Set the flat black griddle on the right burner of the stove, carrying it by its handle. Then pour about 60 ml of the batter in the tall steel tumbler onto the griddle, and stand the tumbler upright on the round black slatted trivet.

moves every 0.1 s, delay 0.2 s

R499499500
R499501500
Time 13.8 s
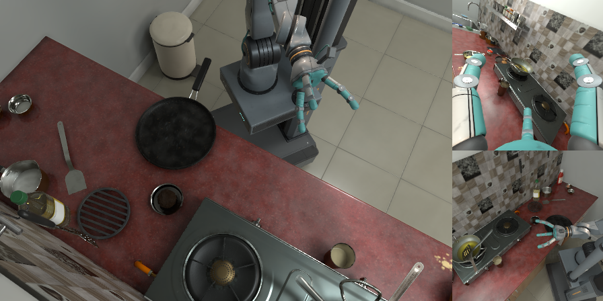C567 R558696358526507404403504475142t500418647i571541647m429541647e522673492

R499505500e500505500
R499511500e500512500
R499518500e500520500
R499524500e500525500
R500530501e500527499
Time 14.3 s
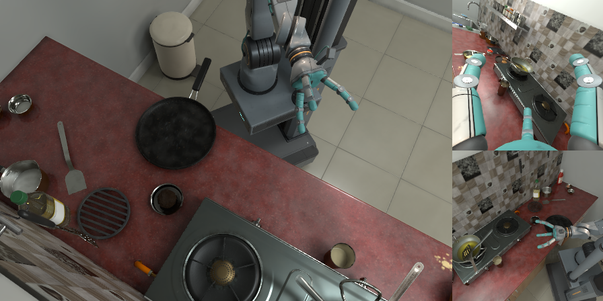C567 R558699357526507404403504475142t500418647i571541647m429541647e523675492

R500533501e500527499
R500532501e500527499
R499530500e500527499
R499527500e500528500
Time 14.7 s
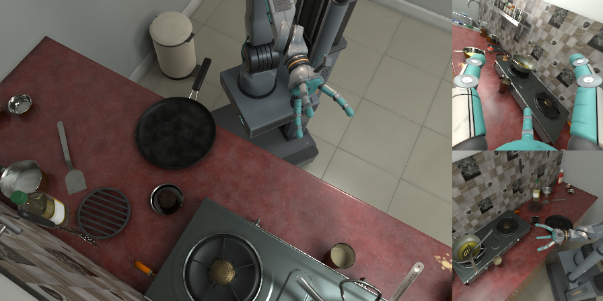C567 R558708358526507404403504475142t500418647i571541647m429541647e522684491

R499527500e500528500
R499527500e500528500
R499526500e500528500
R499527500e500528500
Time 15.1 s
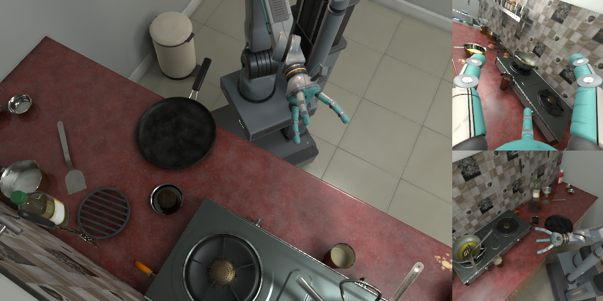C567 R558717358526507404403504475142t500418647i571541647m429541647e523693491

R499528500e500528500
R499527500e500528500
R499527500e500528500
R499527500e500528500
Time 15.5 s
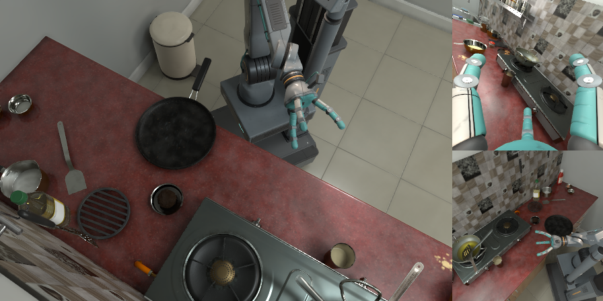C567 R558727358526507404403504475142t500418647i571541647m429541647e523702491

R500527501e500528500
R500527501e500528500
R500526501e500528500
R499526500e500528500
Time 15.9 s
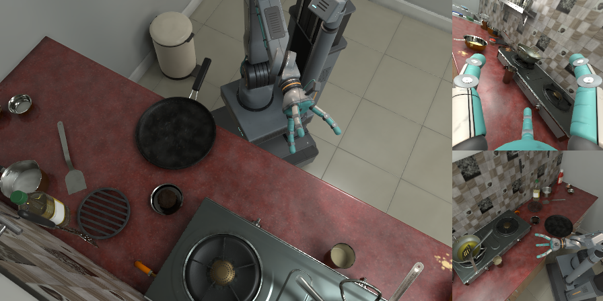C567 R558736358526507404403504475142t500418647i571541647m429541647e523710491

R499526500e500528500
R499523500e500528501
R499518500e500526502
R499511500e500518502
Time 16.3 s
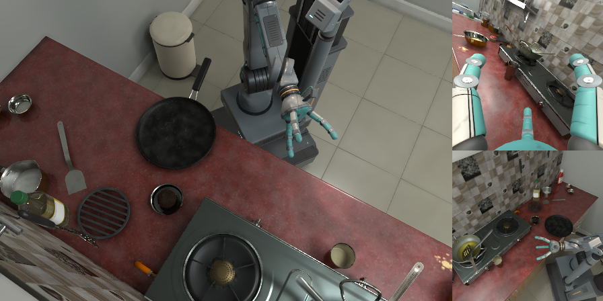C567 R558744358526507404403504475142t500418647i571541647m429541647e523719491

hold
hold
hold
R498501500t500501500i499500500m501500500
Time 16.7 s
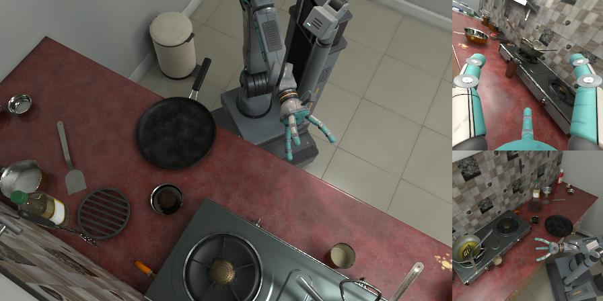C567 R558747358526507404403504475142t500418647i571541647m429541647e523724492

R491503497504503499500t500512500i490494500m510494500
R481507494508506498500
R464514491515511496500t500510499i491495499m509495499
R450520490521516494500t500507499i491495499m509495499
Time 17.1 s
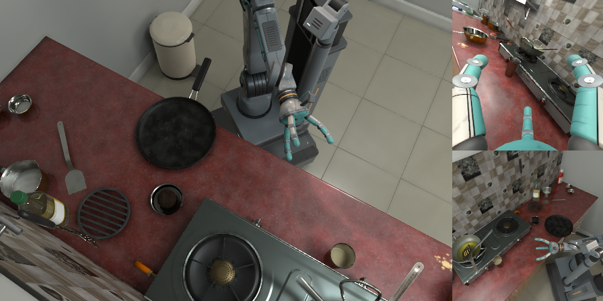C567 R555749356522511403403506478125t500429647i561535647m439535647e523724492

R444521493523517493500t500506500i490495500m510495500
R447520498523516492500t500506500i490494500m510494500
R451518502521515491500t500506500i489494500m511494500
R449519508523515489500t500507500i490494500m510494500
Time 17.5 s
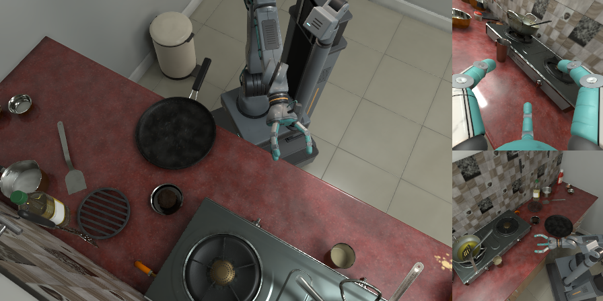C567 R541755354509531405401515496106t500436647i552530647m448530647e528723491

R442521515526517486500t500508500i490494500m510494500
R438521525528519482500t500508500i490494500m510494500
R439520534529521479500t500509500i490494500m510494500
R443516543527521476500t500509500i491494500m509494500
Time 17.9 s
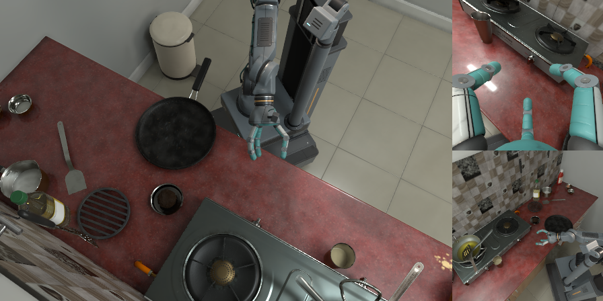C567 R521763360499558418407529522079t500446646i538522647m462522647e535723489

R448512549526521473500t500511500i496497500m504497500
R454506553522521471500t500512500i496498500m504498500
R459501554518521470500t500508500i499500500m501500500
R464497554513521471500t500508498i486492496m514492496
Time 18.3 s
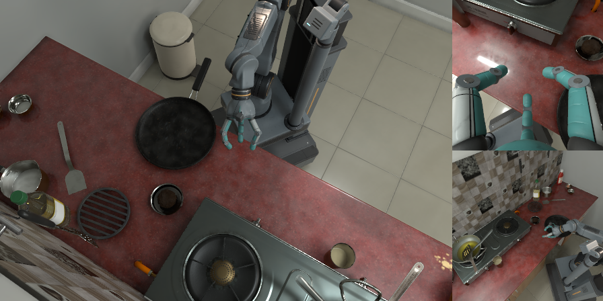C567 R507767373501576435423543548061t500458647i532518647m468518647e544722483

R467494552509520472500t500504500i499499500m501499500
R468492551505520474500t500512497i486492495m514492495
R468492550501521477500t500500501i505503502m495503502
R467494550498522480500t500498501
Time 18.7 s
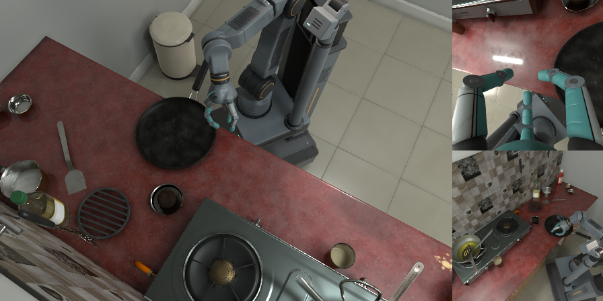C567 R495766392514580442456558569039t500470645i522513644m477513644e550721475

R467498551496523483500
R467503553495523486500
R467507555495523489500
R469513558495524493500
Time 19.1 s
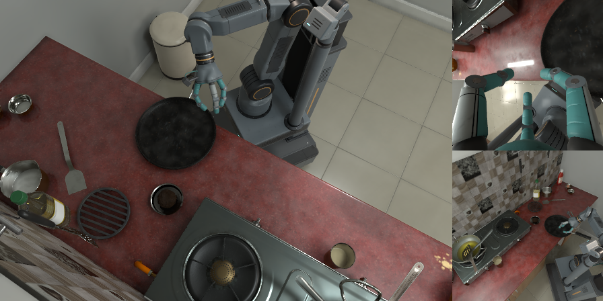C567 R485765408513574434485567573052t500465646i529517647m471517647e553721466

R471520561496525496500
R476528565497526498500
R481535569500526500500
R488541568502525501500
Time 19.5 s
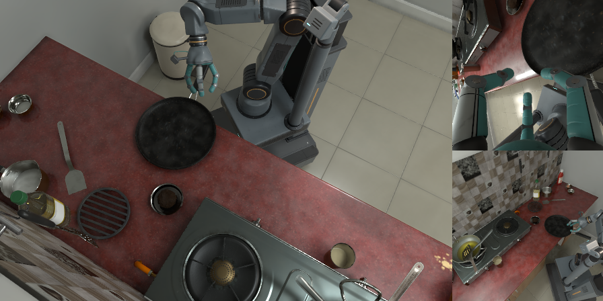C567 R475771427498570428508572569053t500465647i530517647m470517647e553721456

R496544565505523502500
R501541554505519502500
R505534541506514502500
R504523526505509501500
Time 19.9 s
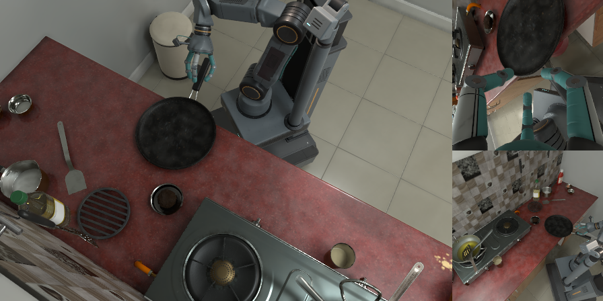C567 R473783447479571432523571567053t500465647i530517647m470517647e551721448

R503513513
hold
hold
R500501501
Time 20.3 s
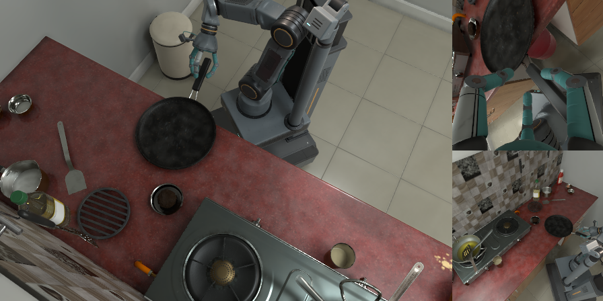C567 R474788451475573436526569568053t500465647i530517647m470517647e550721446

hold
R499501500
R498505499499500500500
R497511497498500501500
R495518495497500501500
R495523494
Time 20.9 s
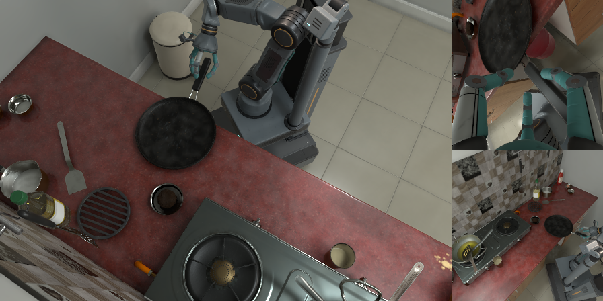C567 R473789451475573436526569568053t500465647i530517647m470517647e549721446

R495526494
R496526495
R497523496
R498518497t500505500i495497500m505497500
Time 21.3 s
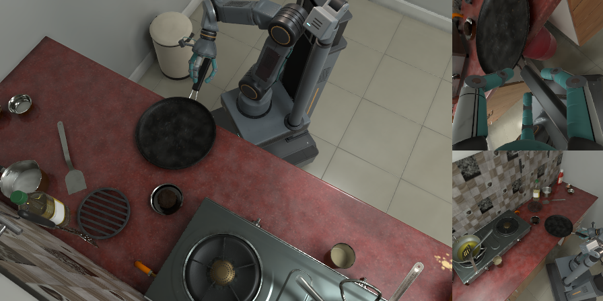C567 R472796449475571434526570566053t500465647i530517647m470517647e546720449

R499511498499501501500
Rt500505500i495497500m505497500
Rt500499500i495497500m505497500
Rt500500499i495497500m505497500
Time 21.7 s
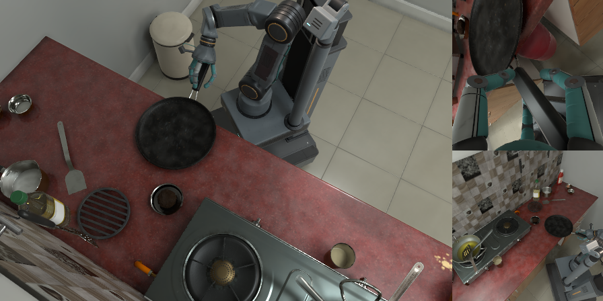C567 R472801448474571434526571566045t500468647i526515647m474515647e545720450

R500501500499500500500t500501500i495497500m505497500
Rt500501500i495497500m505497500
R500501500498500500500t500499500i495497499m505497499
R500501500498500500500t500499500i495497500m505497500
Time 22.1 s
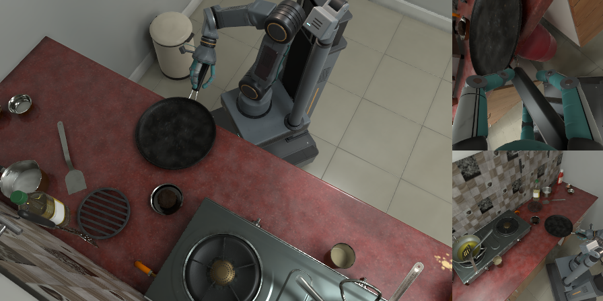C567 R472801448473570433526572565036t500467647i520511647m480511647e544720451

R500501500498500501500t500500499i495497500m505497500
R500501500498500501500t500501500i496498500m504498500
R499501500498500501500t500500501i495497500m505497500
R499501500497500501500t500499501i495497500m505497500
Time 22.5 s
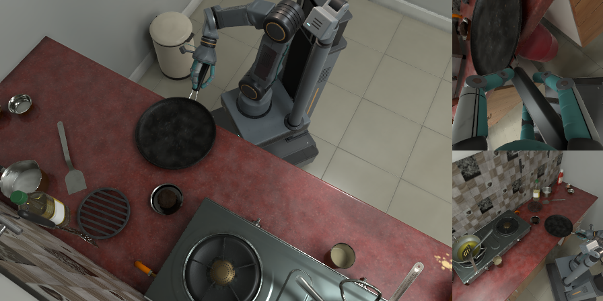C567 R472802448473568432525573564029t500466646i515508647m485508647e544720451

Rt500499500i495497500m505497500
Ri494497499m506497499
Ri494496499m502499499
Rt500501499i497498498m503498498
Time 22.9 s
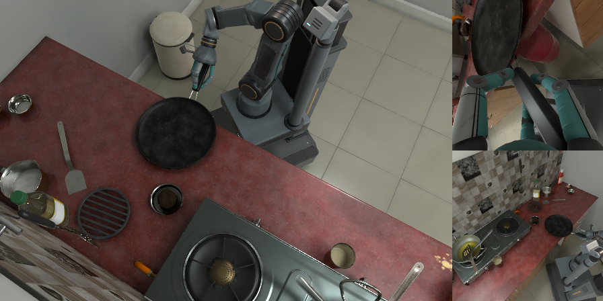C567 R472802448472567431525574562024t500465647i511506648m489507648e543719451

R500499500t500515496i483489488m518489488
R500498500498499501500t500527490i470482474m531481475
R500497501497499501500t500528488i469480471m532480471
R500496501496500501500t500522491i474483478m525483478
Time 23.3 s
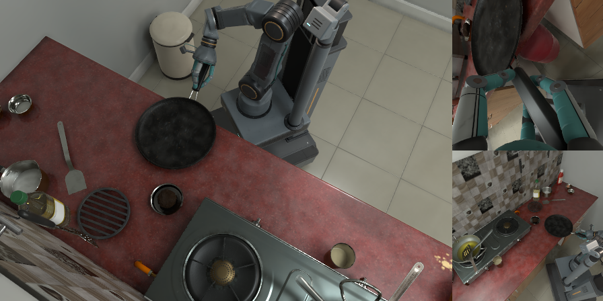C567 R472802448473567431524574562015t500470646i506506646m495506645e543719451

R500496501496500501500t500517493i478484482m522484483
R499494500t500512496i482486487m517486487
R499489500496500502500t500506498i487488490m513488491
R499481500t500504499i487488491m512488491
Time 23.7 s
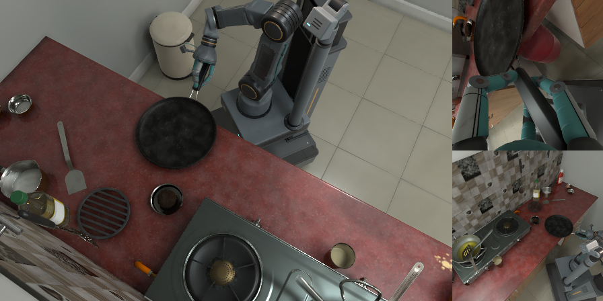C567 R472801448472566430524575561015t500473645i506507646m494508646e542719451

R499472499t500505499i485485489m514485489
R499466499495500502500i483484487m516483488
R500465499t500505499i482482486m518482487
R500471500t500506498i481482485m519481485
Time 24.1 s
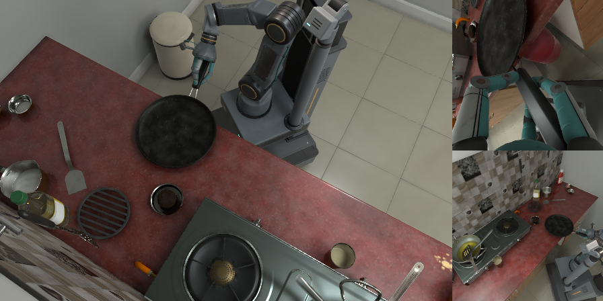C567 R472793448472566430524575562016t500475645i506510647m494510647e546720449

R500481500t500507498i479481484m520481484
Rt500508497i478481483m521480483
Rt500509497i477480482m522480482
Rt500510497i476480480m524479481
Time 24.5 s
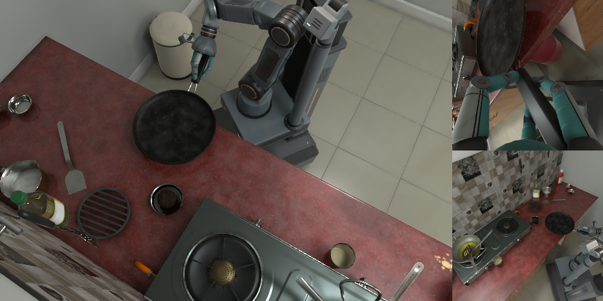C567 R472788448472566430524576561015t500475645i506509647m494510647e548721447

Ri475479479m525479479
Rt500511496i474479478m526478478
R498495496t500512495i473478476m527477476
R495491491495499501500t500513495i472477475m528477476
R490482481i471477474m529477475
R485474471495498501500t500514494i470477472m530476473
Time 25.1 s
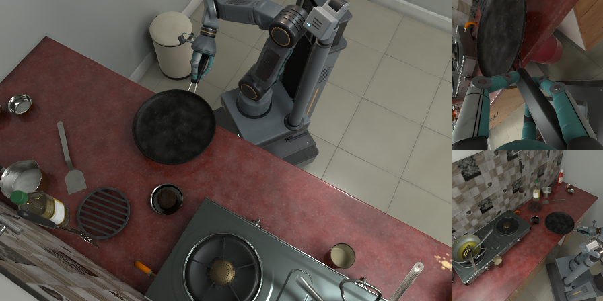C567 R471787447472566430524576561015t500476645i506509647m495510647e549721447

R481466460496497501500i469476471m530476472
R479461452496497502500t500515494i468476470m531475471
R480459446496496502500t500516493i467475469m532475470
R483459442495496502500i467475468
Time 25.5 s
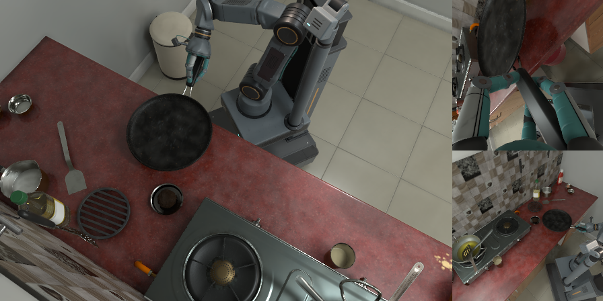C567 R465777434475566430522575562014t500476645i505509647m495510647e553721451

R488462439495496501500
R494465436495495501500t500518492i466475466m533475468
R500470434495495501500m534474467
R507475432494494502500t500519491i465474465m534474465
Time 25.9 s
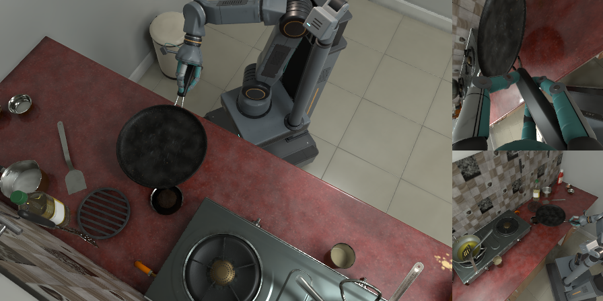C567 R461766415479567429520574564014t500477645i505509647m495510647e554721459

R514481432494494502500t500520491i465474464m535474464
R521486433494494502500i464474463m536473463
R526490434495494501500t500521490i463473461m536473462
R529493435495494501500i463473460m537472460
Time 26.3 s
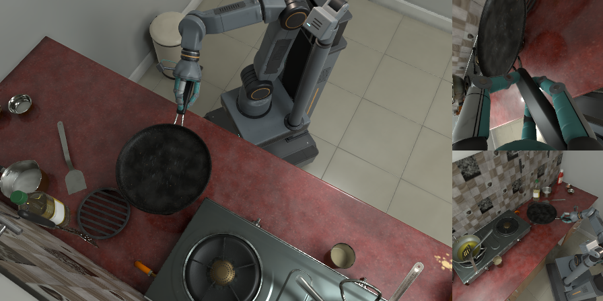C567 R465761396482566427516575564014t500477645i505510647m495510647e550720466

R530495435495493501500t500522489i462473458m538472459
R531496435495493501500
R531496435495493501500m539471455
R531496435494493501500
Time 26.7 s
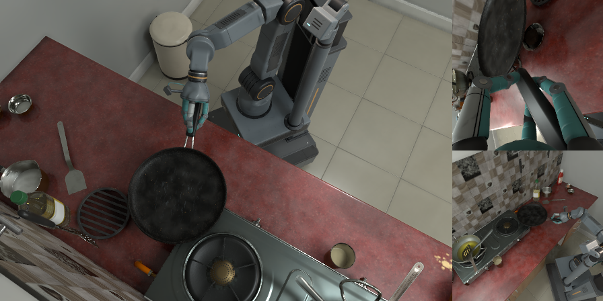C567 R474761375487567427512575566014t500477645i505510647m495510647e543720470

R531496435494493501500
R531496435494493501500
R531495436495494501500
R531495436494494501500
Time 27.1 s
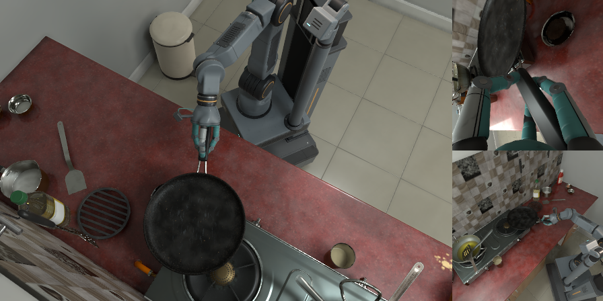C567 R484761354493567426507575566014t500477645i505510647m495510647e534718465

R529497439494494501500
R525501445494494500500t500521490i461473457m539472455
R519508455
R512515467
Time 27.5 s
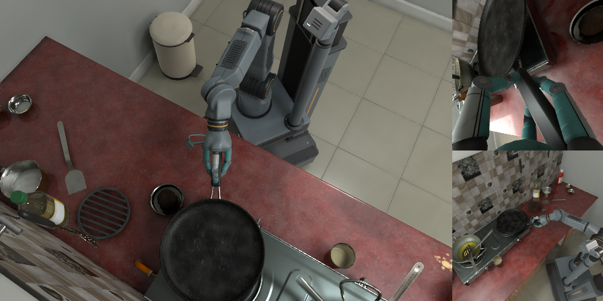C567 R493761334497566425503575566014t500477645i505510647m495510647e528719453

R506516479
R502514489i463472461m540472454
R501509496497499501500
R501503499500499501500i464474463m538472457
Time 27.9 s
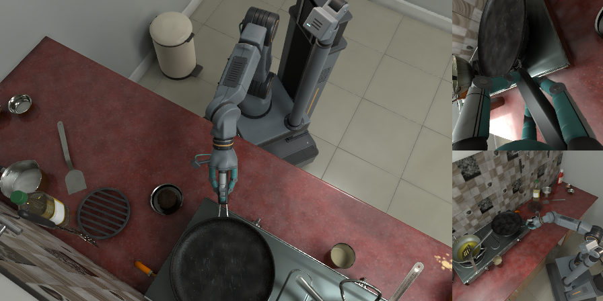C567 R496767325499566425502575566014t500477645i505510647m495510647e525720445

R501502499503499501500t500510496i480486486m522484483
R500501499505500500500t500501500i499500500m500501500
R500502500506500500500t500499500i501502500m498502500
R499501500506500500500t500497500i503502499m497502499
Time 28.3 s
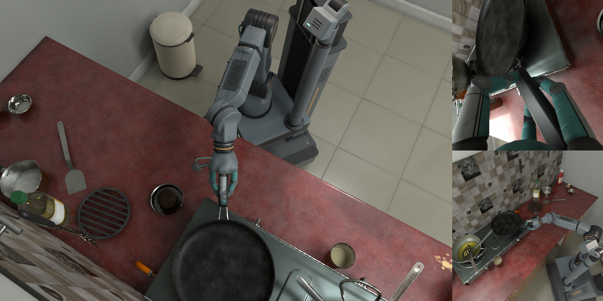C567 R497769325499568427501573568016t500475645i506510648m494510647e525720444

R499499501505500500500t500487501i516505498m485505498
Rt500478502i526510497m474510498
Rt500479501i526508497m473510497
Rt500493501i513503500m486503500
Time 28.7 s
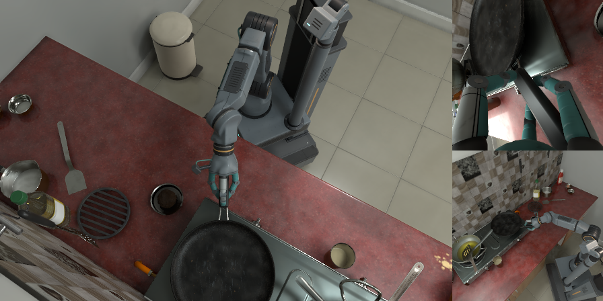C567 R496769325499572430501570572051t500459646i524518646m476519646e524720442

Rt500505501i503499501m497498501
Rt500511500i498498501m503496501
Rt500509500
hold
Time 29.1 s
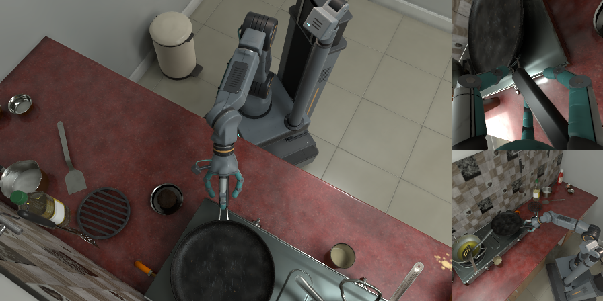C567 R496769325499572431501569572058t500461647i531519646m469519646e524720442

Ri499499500
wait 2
R500489504498500501500t500493500i506503500m493503500
R500477506496500501500t500481500i517510500m483509500
R503458509492500503500t500478500i519511500m481511500
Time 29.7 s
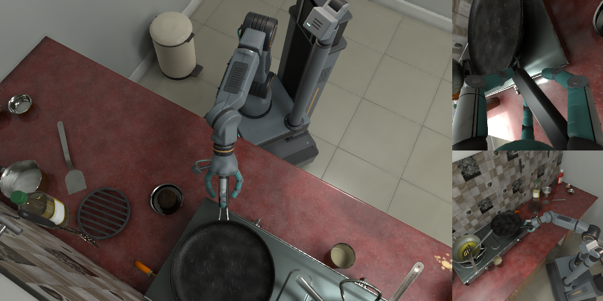C567 R496769325499572431501569572054t500465647i530518646m470518646e524720442

R509446509490499503500
R528447500491496503500
R548458489495492501500
R565475476499489500500
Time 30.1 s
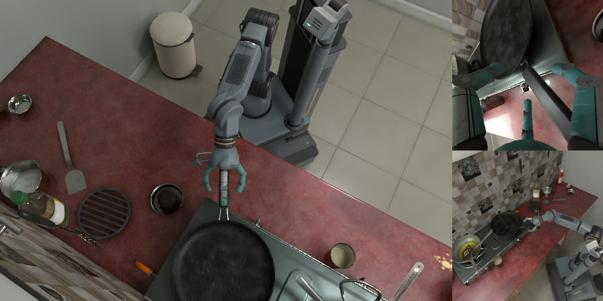C567 R499754327497565424498576565098t500442647i549528647m451529646e527719448

R573488470501488499500
R577495466503488499500
R578499466503489499500
R578502465503489499500
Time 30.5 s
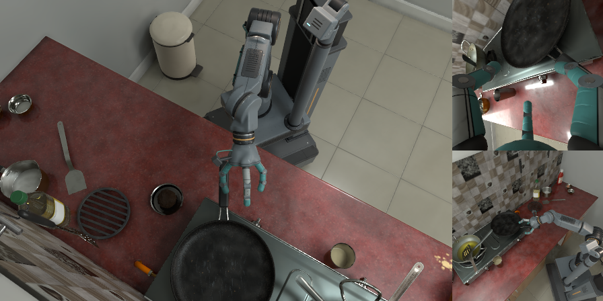C567 R521748318506565425491576565100t500442647i550529646m450529646e528720442

R578505466503490499500
R577511466504491499500
R576516466504493499500
R575523467505494499500
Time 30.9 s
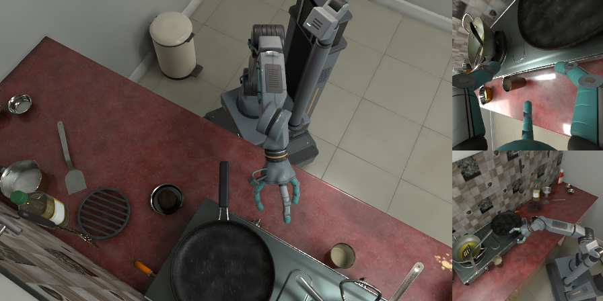C567 R543749308514568428484573566100t500442647i550529646m450529646e533724428

R573529468505495500500
R568533470505496500500
R560534474505497500500
R547530480504499500500
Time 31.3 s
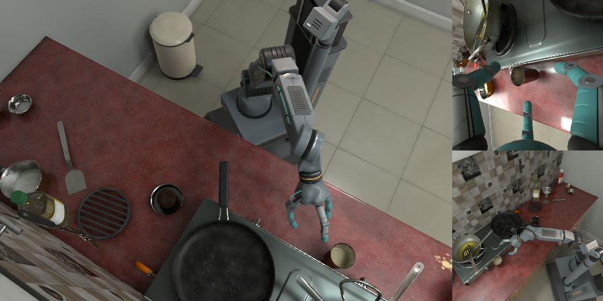C567 R567757297518572433480569570100t500442647i550529646m450529646e542731412

R533522486
R519513492501500500500
hold
hold
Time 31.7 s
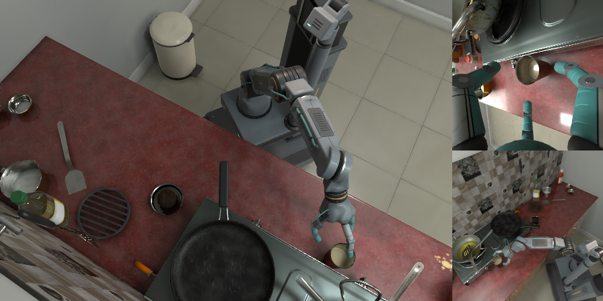C567 R583767291518575437479566572100t500442647i550529646m450529646e548738403

hold
hold
hold
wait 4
R500505496
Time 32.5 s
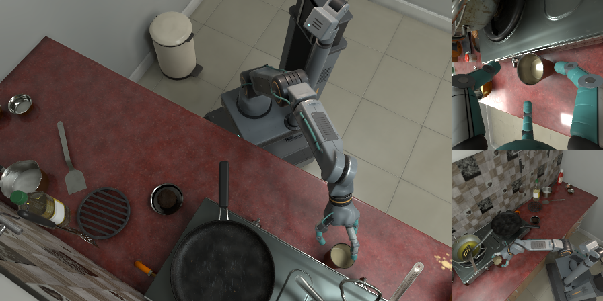C567 R584768290519575437479566572100t500442647i550529646m450529646e549739403

R501512492
R503525484500501500500
R504534479
R505541477
R504542480500501500500t500507500i495497500m505497500
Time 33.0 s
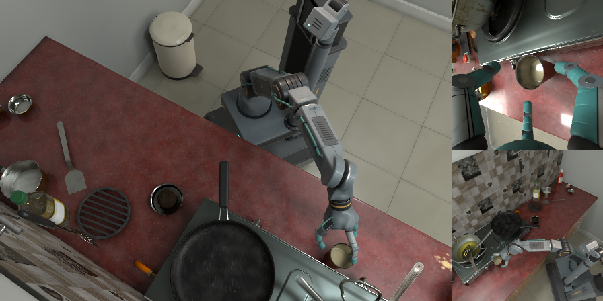C567 R585776285518576437479566573100t500442647i550529646m450529646e550741399

R502536487
R501527494t500505500m505497500
R500516498i495497500m505497500
Rt500496500i495497500m505497500
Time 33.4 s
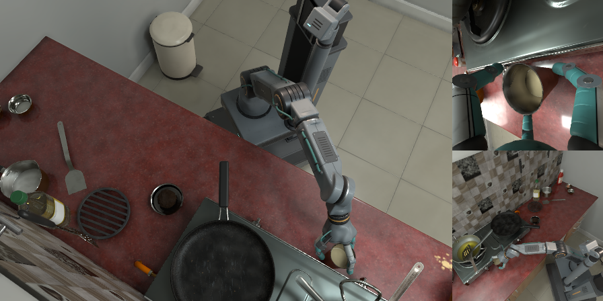C567 R586786281518576437480565573089t500448647i546526646m454526646e551745395

hold
Rt500498500i496497500m504497500
Ri496497500m504497500
Ri496498500m504498500
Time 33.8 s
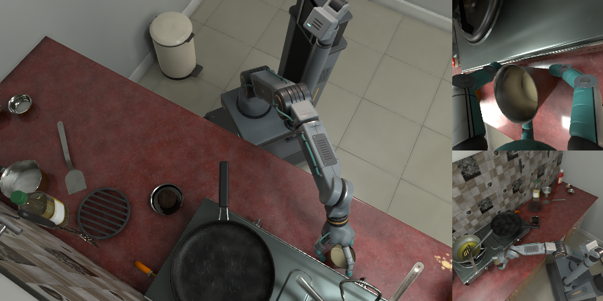C567 R586788280518576437480566573084t500443647i540523646m460523646e551745395

Ri496498500m500500501
Ri499500500
Rt500506500i495497499m506497499
Rt500511499i490494498m513493497
R500496501501500501500t500514499i485491497m516491496
R500492501503500501500i485492497
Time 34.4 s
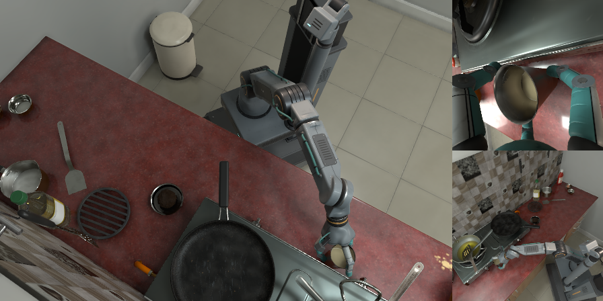C567 R586788280518576437480566573079t500446646i538521646m461522647e551745395

R501486501506500502500t500509500
R500482502507500502500i484492496m516491497
R500482502507500502500
R500484503505500501500
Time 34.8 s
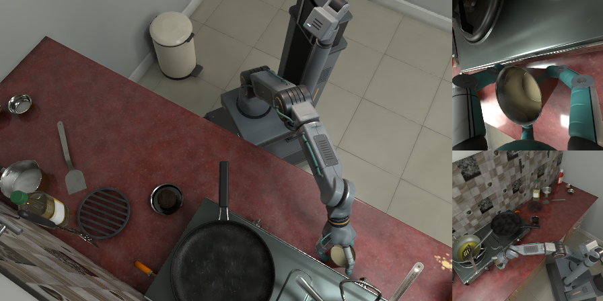C567 R586786280516579441479561576075t500450646i537521646m462522646e552749392

hold
R500493502502500500500i483493496m516493496
hold
hold
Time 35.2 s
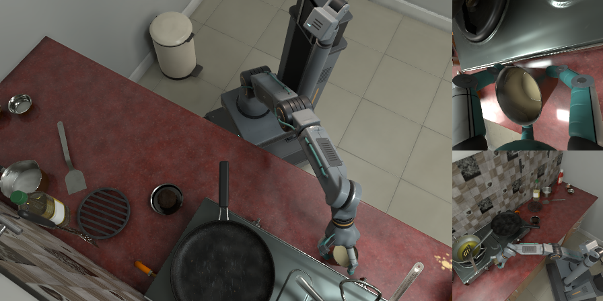C567 R586782281515582445478558579075t500450646i537521646m462522647e554754388

R499498501
hold
R499497501
R499493501i483494496m517494496e500494501
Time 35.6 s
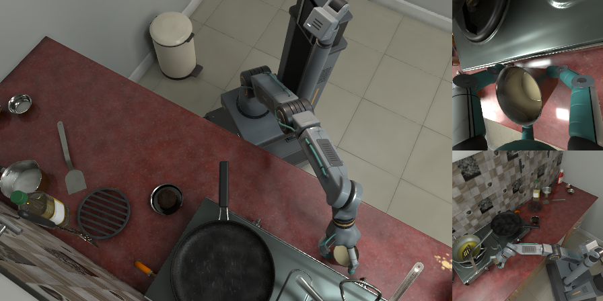C567 R586782281515582445478557579075t500450646i537521646m462522647e554755387

R499487501e500487501
R499479501e500478501
R499472501i484495497m516494497e500474500
R499465501e501473498
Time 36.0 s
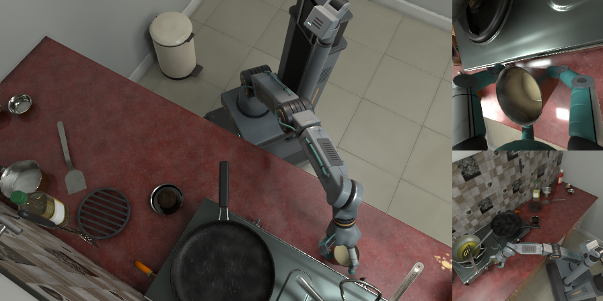C567 R586778281515582445478557579075t500451646i537522646m462523647e554752387

R499461501e501474496
R499462501i482494496m517494496e501474497
R499465501t500504500m518494496e501472498
R499467501i483494496m517494497e501471499
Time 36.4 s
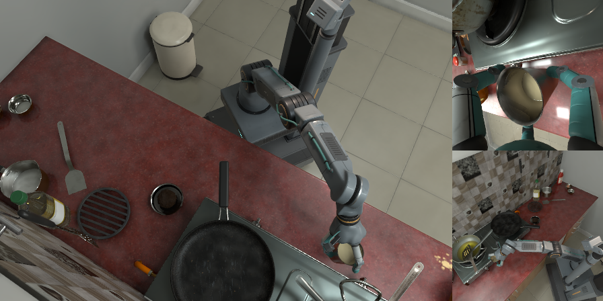C567 R586768281515582445478557579075t500451646i537522647m462523647e554743386

R499467501m517495497e500470500
R500466501e501471499
R499467502i483495496m518494496e500470500
R499469502e500470501
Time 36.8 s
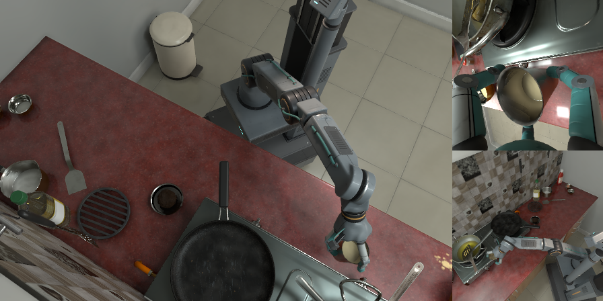C567 R586757281515582445478557579075t500451646i537523647m462524647e554733386

R499469502m517494496e500471500
R499470501t500503500e500471500
R499468501e501472499
R499468501m517495497e500471499
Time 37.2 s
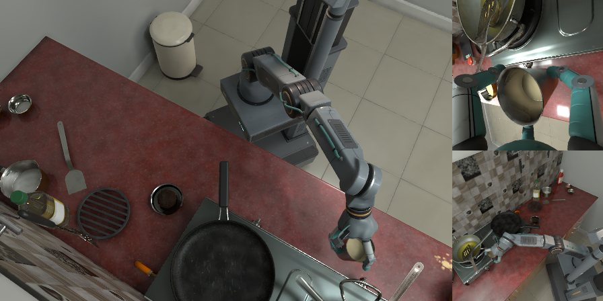C567 R586748281515582445478557579075t500451646i537523647m462524647e554723386

R499470501i483496496e500468501
R499475501e499466504
R499482502e499474504
hold
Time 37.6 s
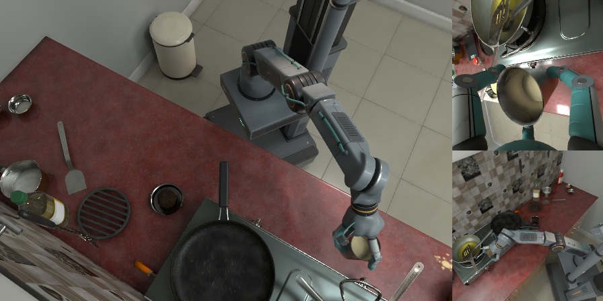C567 R586738281515582445478557579075t500451646i537523647m462524647e554713387

Rt500502500m518495496
hold
hold
R493496505500501499500
R484496509500503497500
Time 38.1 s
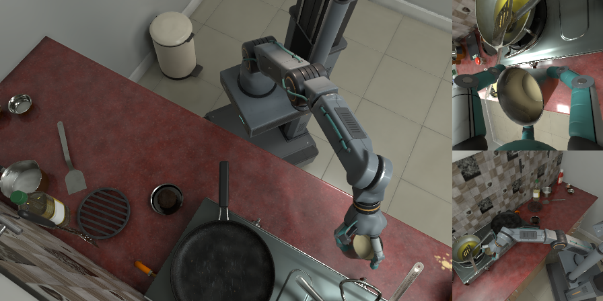C567 R586737281515582445478557579075t500451646i537523647m462524647e554709387

R471494517500505494500
R460492523499507492500
R449491528500509489500
R441491530500511487500
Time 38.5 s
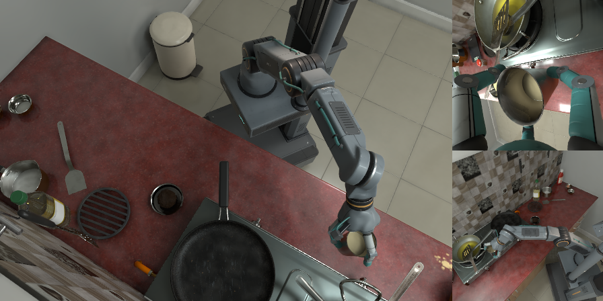C567 R579736284517581444484558580075t500451646i537523647m462524647e548700395

R434495526500512485500
R432498520500512483500
R431503510500512481500
R433507500501512480500
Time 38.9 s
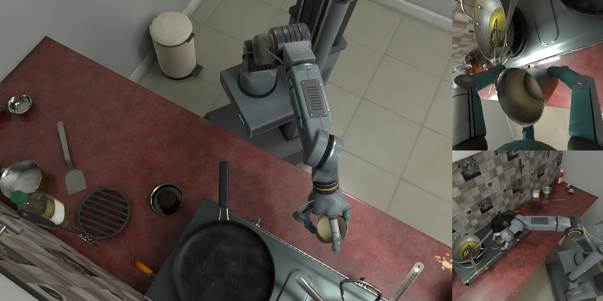C567 R560735293523578441503560580076t500451647i537523647m462524647e537688408

R436512490501512479500
R439515481501512478500
R442519473500511478500
R444522466500511478500
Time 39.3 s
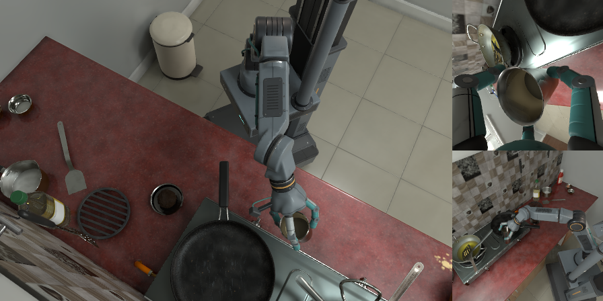C567 R540738291532572438527555579076t500451646i537523647m462524647e526688408

R446524462499510478500
R448524461499510478500
R452523463499509479500
R457520468500508481500i482496496
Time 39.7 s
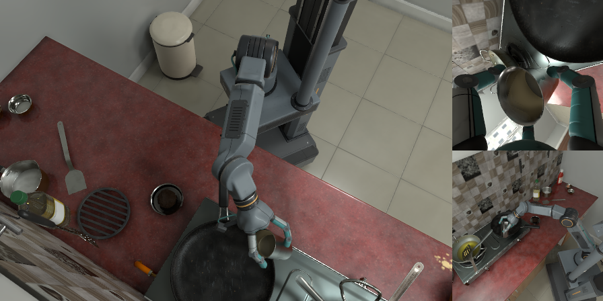C567 R523746279541563434548546575076t500451646i537523646m462525647e515698396

R466516475500507485500
R476511482500505490500
R486505490499503494500m517494496
hold
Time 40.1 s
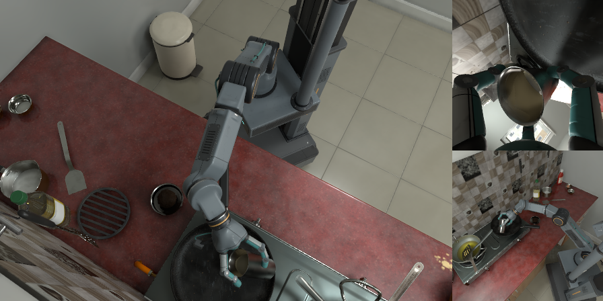C567 R510752269547555431562535570076t500451646i538523646m462525647e507710387

hold
hold
hold
hold
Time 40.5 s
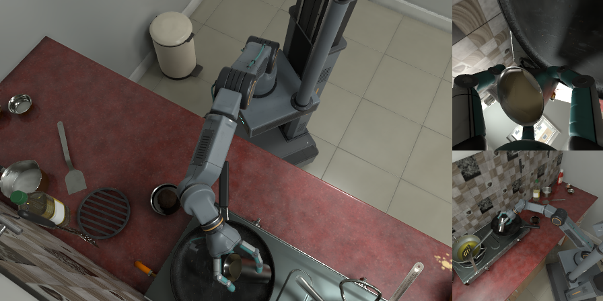C567 R509752268547554430563535569076t500451646i538523646m462524647e505712386

hold
R501498502
R502498502
hold
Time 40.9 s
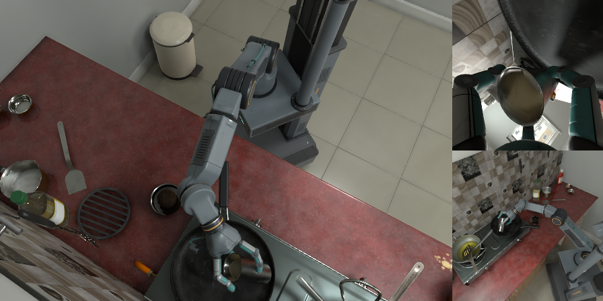C567 R509752268547554430563535569076t500451646i538523646m462524647e505712386

hold
hold
hold
R500499502499500496500
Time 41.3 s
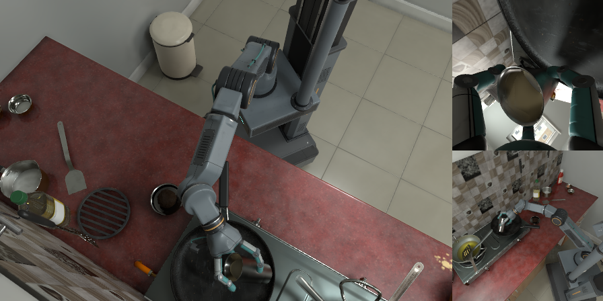C567 R510752268547554430563535569076t500451646i538523646m462524647e506711386

R500500502499500492500m517494497
R498503502498500486500
R498504502498500481500
R496505502497500478500t500510499i482488496m517487496
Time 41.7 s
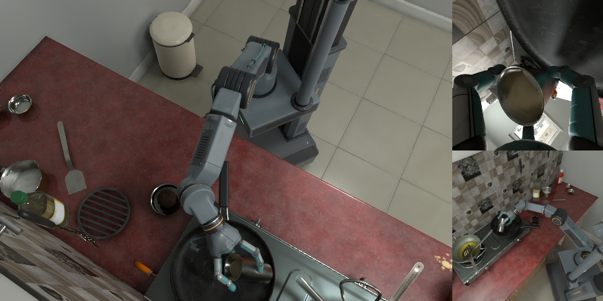C567 R510753268552548429566530569076t500451646i538523646m462524647e505712386

R496504501497500477500
R496502501497500480500
R497500501497500484500t500510499i480490496m518489496
R497499502498500489500
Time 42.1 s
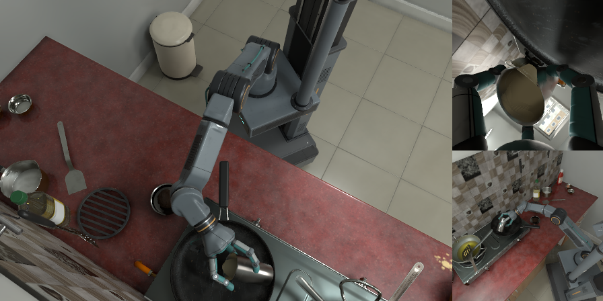C567 R509754268561533428571516568073t500453646i539520647m463521647e500716385

Ri479490495m517490495
hold
R500498501500500498500
hold
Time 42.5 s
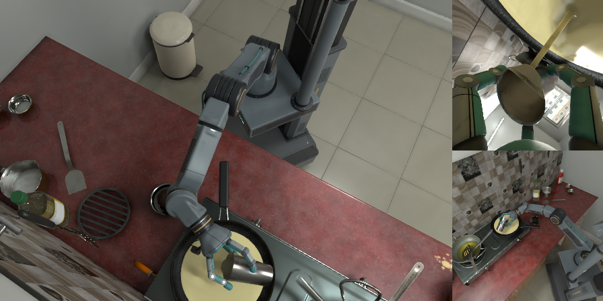C567 R508754268563528428572512568072t500453646i539520647m464521647e499718384

hold
R500498501500500499500
hold
R500498502499500498500
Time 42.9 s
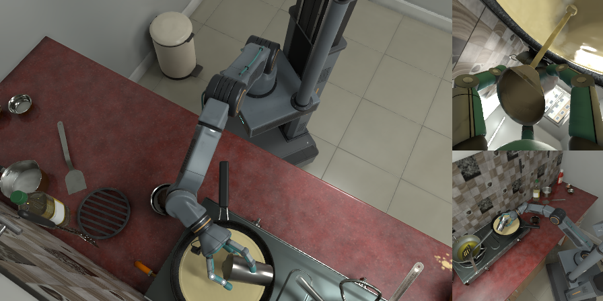C567 R508754268564527428573511568072t500453646i539520647m464521647e499718384

hold
hold
R500499501500500499500
R500499501500500499500
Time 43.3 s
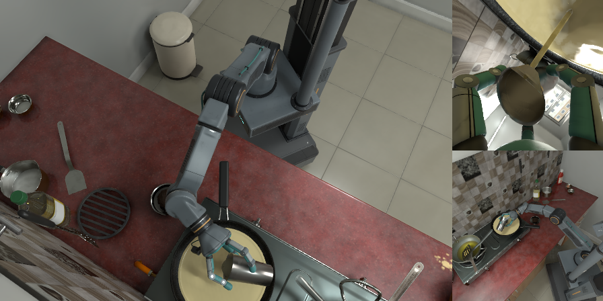C567 R508754268564526427573510568072t500453646i539520647m464521647e498718384

hold
R500498501500500499500
hold
R501498501500500502500
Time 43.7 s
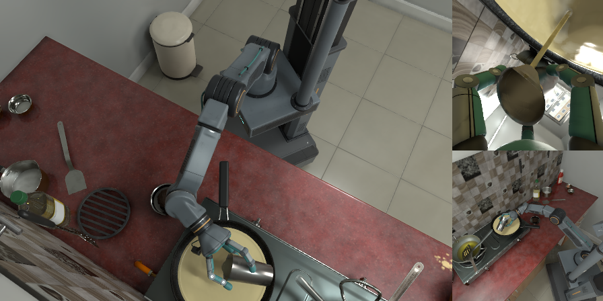C567 R508754268564525428573510568072t500453646i539520647m464521647e498718384

R502498501501500507500
R503497501502500513500
R504496501502500519500
R504494501503500522500
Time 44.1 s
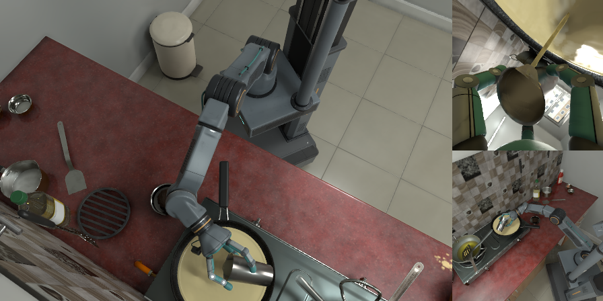C567 R509754268562531428572515568072t500453646i539520647m464521647e499717384

R504492501503500523500
R503491501503500524500
R503490501503500524500
R502488501503500524500
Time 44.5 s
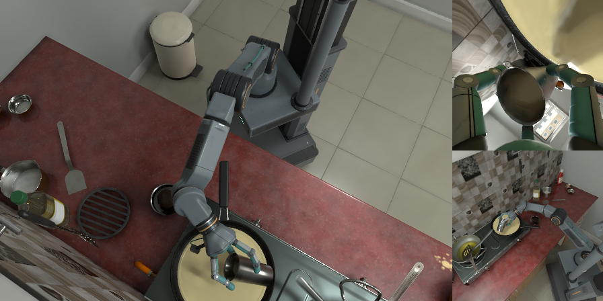C567 R510753268552548430566530569072t500454646i539520647m464521647e503713386

R501488501503500523500
R501488501503500520500
R500491501502500516500
R500494501
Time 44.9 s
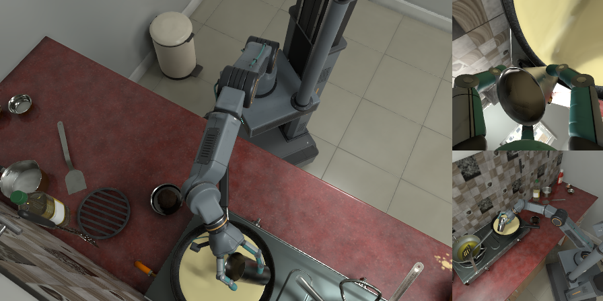C567 R510751268540561431558542570072t500454646i539520647m464521647e508710387

hold
hold
R500498502500500501500
hold
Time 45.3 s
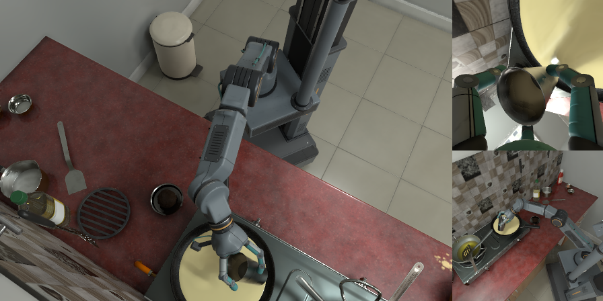C567 R510750268534565432554546571072t500454646i539520647m464521647e510709387

hold
hold
R493496504501501502500
R484495509501502504500
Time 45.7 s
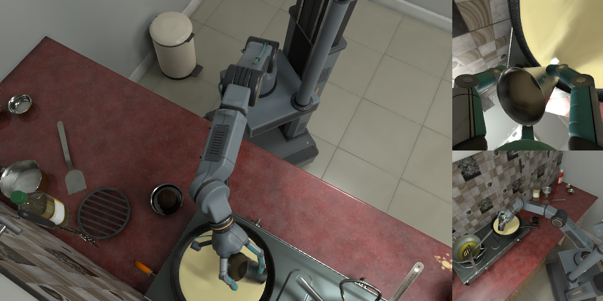C567 R510750268534565432554546571072t500454646i539520647m464521647e510709387

R470492515502503508500
R459491521504503512500
R448489526505504515500
R442489529506504518500
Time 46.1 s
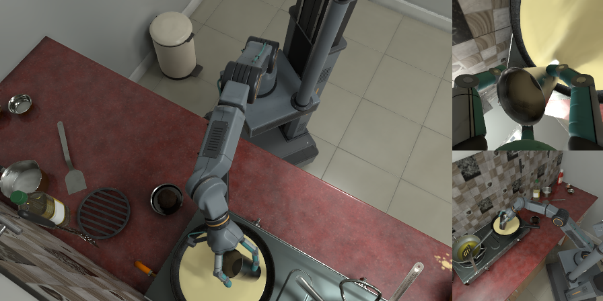C567 R500748272526570433551549571072t500454646i539520647m463521647e509707389

R439488530506505519500
R438489530506505519500
R438490530506505519500
R438491530507505519500
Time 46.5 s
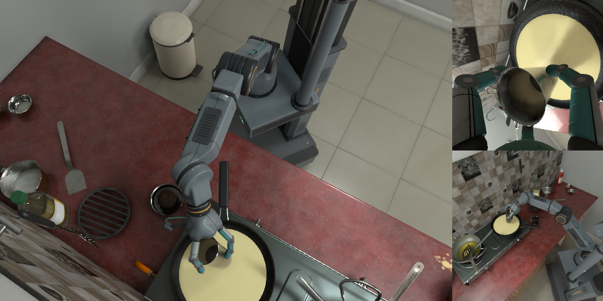C567 R483746280510576436545554571072t500454646i539520647m463521647e505703394

R437495530506505519500
R436498530506506517500
R436504530505506515500
R436509530504505512500
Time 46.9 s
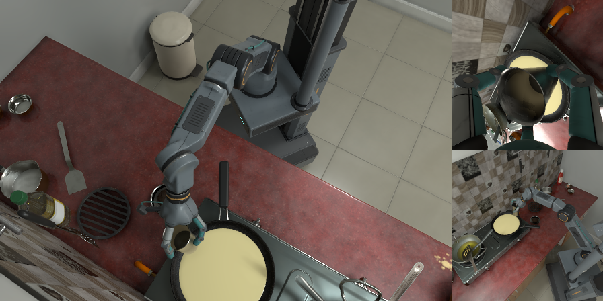C567 R462744290491581442538557573072t500454646i538520647m463521647e502701398

R437515529503505509500
R437520529502505506500
R438524528502505504500
R439527527501504502500
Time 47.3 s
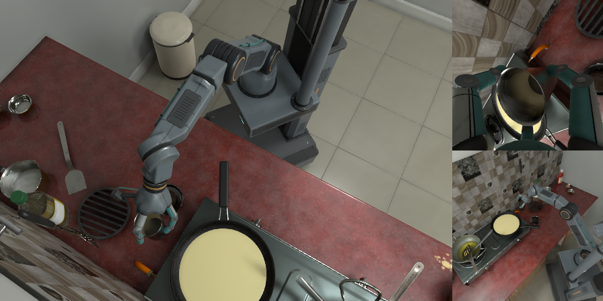C567 R442749299478581446536558573072t500454646i538520647m463521647e495701401

R440528527500504501500
R440530527500504500500
R440530527500505500500
R440530527500505501500
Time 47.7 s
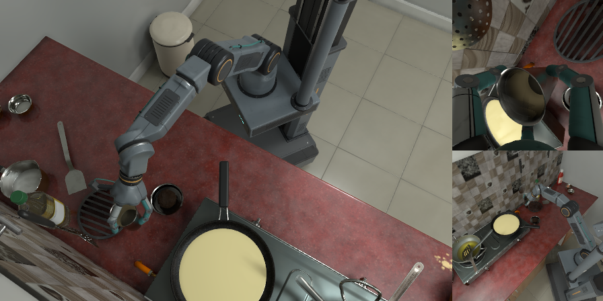C567 R420759308475581447538558572072t500454646i538520647m463521647e486705403

R442530526500504501500
R445531525500504501500m519491495
R455533521
R466535516
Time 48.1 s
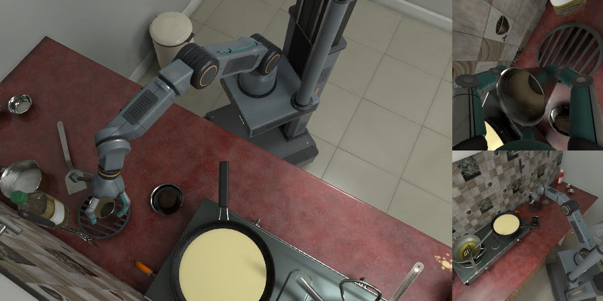C567 R401770316472581449541558570072t500454646i538520647m463521647e476713404

R479532510
R489529506500501500500
R495521504
R498515502t500506500i485492497m514493497
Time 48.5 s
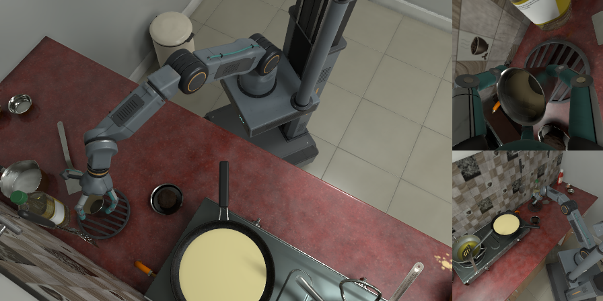C567 R394780319471581449542558569072t500454646i538520647m463521647e470719404

R500507502t500502500i495497499m505497499
Rt500499500i501501500m499501500
Rt500497500i503502500m497502500
Rt500496500i504503500m496503500
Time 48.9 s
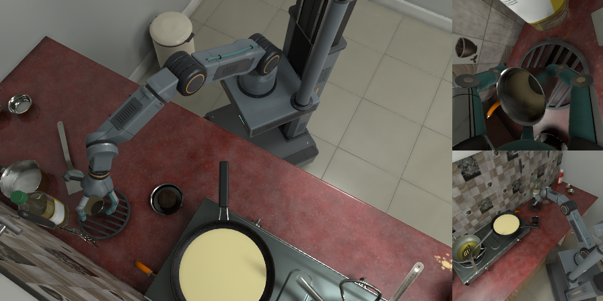C567 R393783319471581449542558569075t500452646i540521647m461522647e469720404

Rt500484500i515510499m484510499
Rt500482500i513509500m486508500
Rt500490500i509506499m490506499
Rt500499500
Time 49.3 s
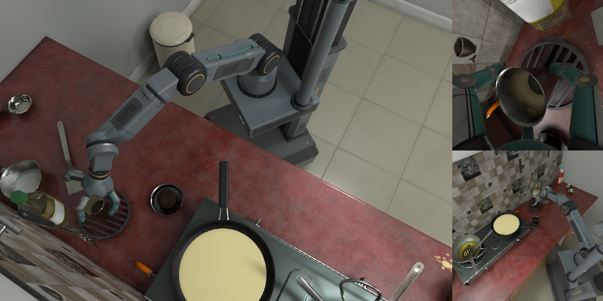C567 R394784319471581449543558569106t500436646i552529647m448530647e469720404

Rt500504501i500501500
Rt500503500
Rm501500500
hold
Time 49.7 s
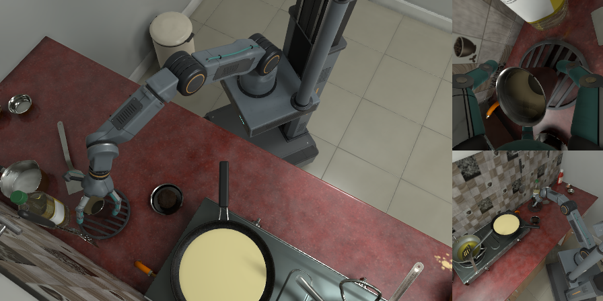C567 R394784319471581449543558569107t500439647i553531647m447531646e469720404

hold
R500493501
R500485501
R501473503
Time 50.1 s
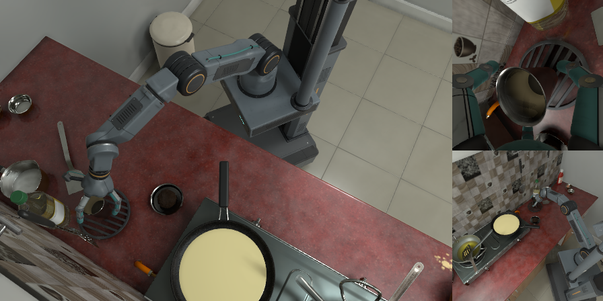C567 R394784319471581449543558569106t500439646i553531647m447531646e469720404

R503463506
R507455513
R511451519
R513453523
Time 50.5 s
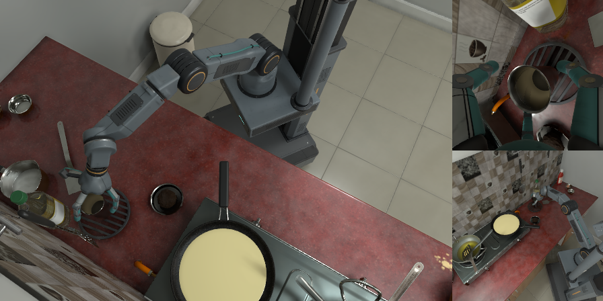C567 R394774321471581449542558569106t500439646i553531647m447531646e471716405

R513459523
R511469518
R508478514
R505487508
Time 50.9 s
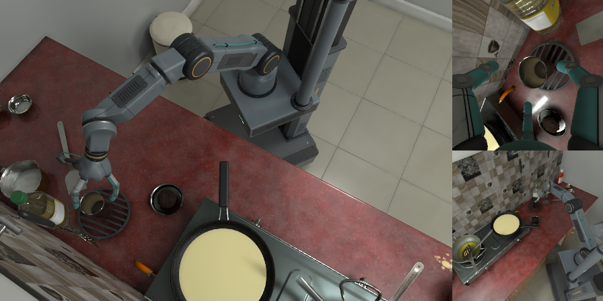C567 R398761327471581449542559569106t500439646i553531647m447531646e475707411

R502493505
hold
hold
hold
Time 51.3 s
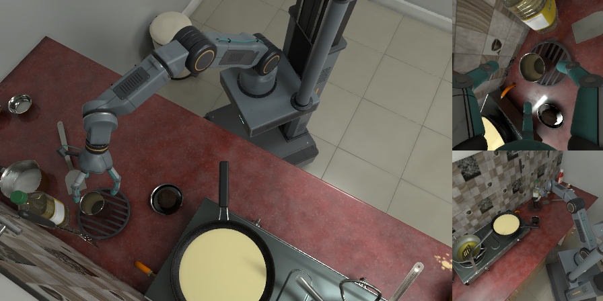C567 R399758329471581449543558569106t500439646i553531647m447531646e477704413

hold
hold
hold
hold
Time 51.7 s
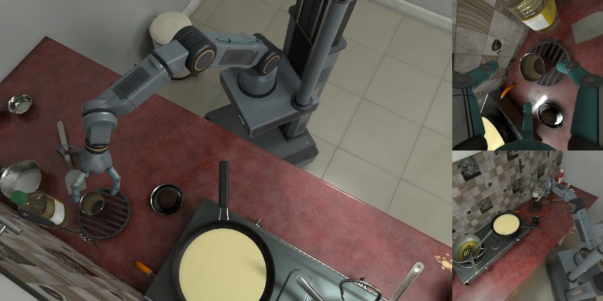C567 R399758329471581449543558569106t500439646i553531647m447531646e477704413

hold
hold
hold
hold
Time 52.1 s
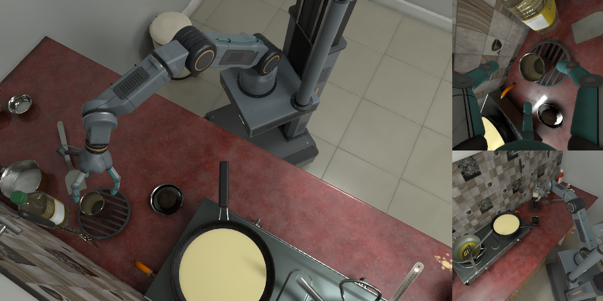C567 R399758329471581449543558569106t500439646i553531647m447531646e477704413

hold
hold
hold
hold
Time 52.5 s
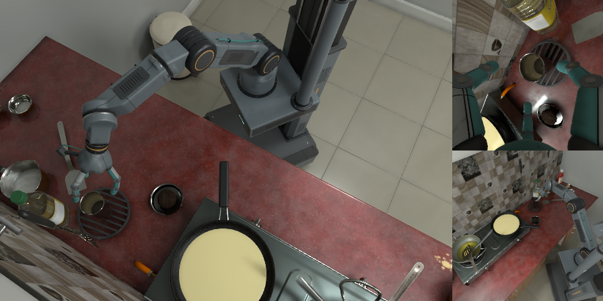C567 R399758329471581449543558569106t500439646i553531647m447531646e477704413

hold
hold
hold
hold
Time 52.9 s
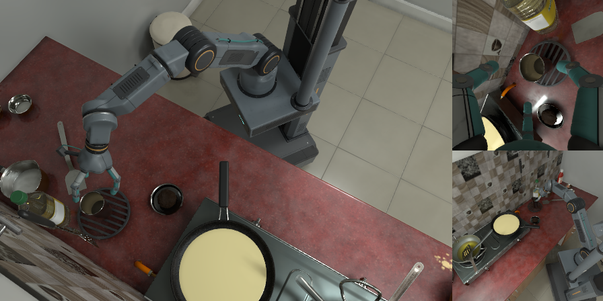C567 R399758329471581449543558569106t500439646i553531647m447531646e477704413

done
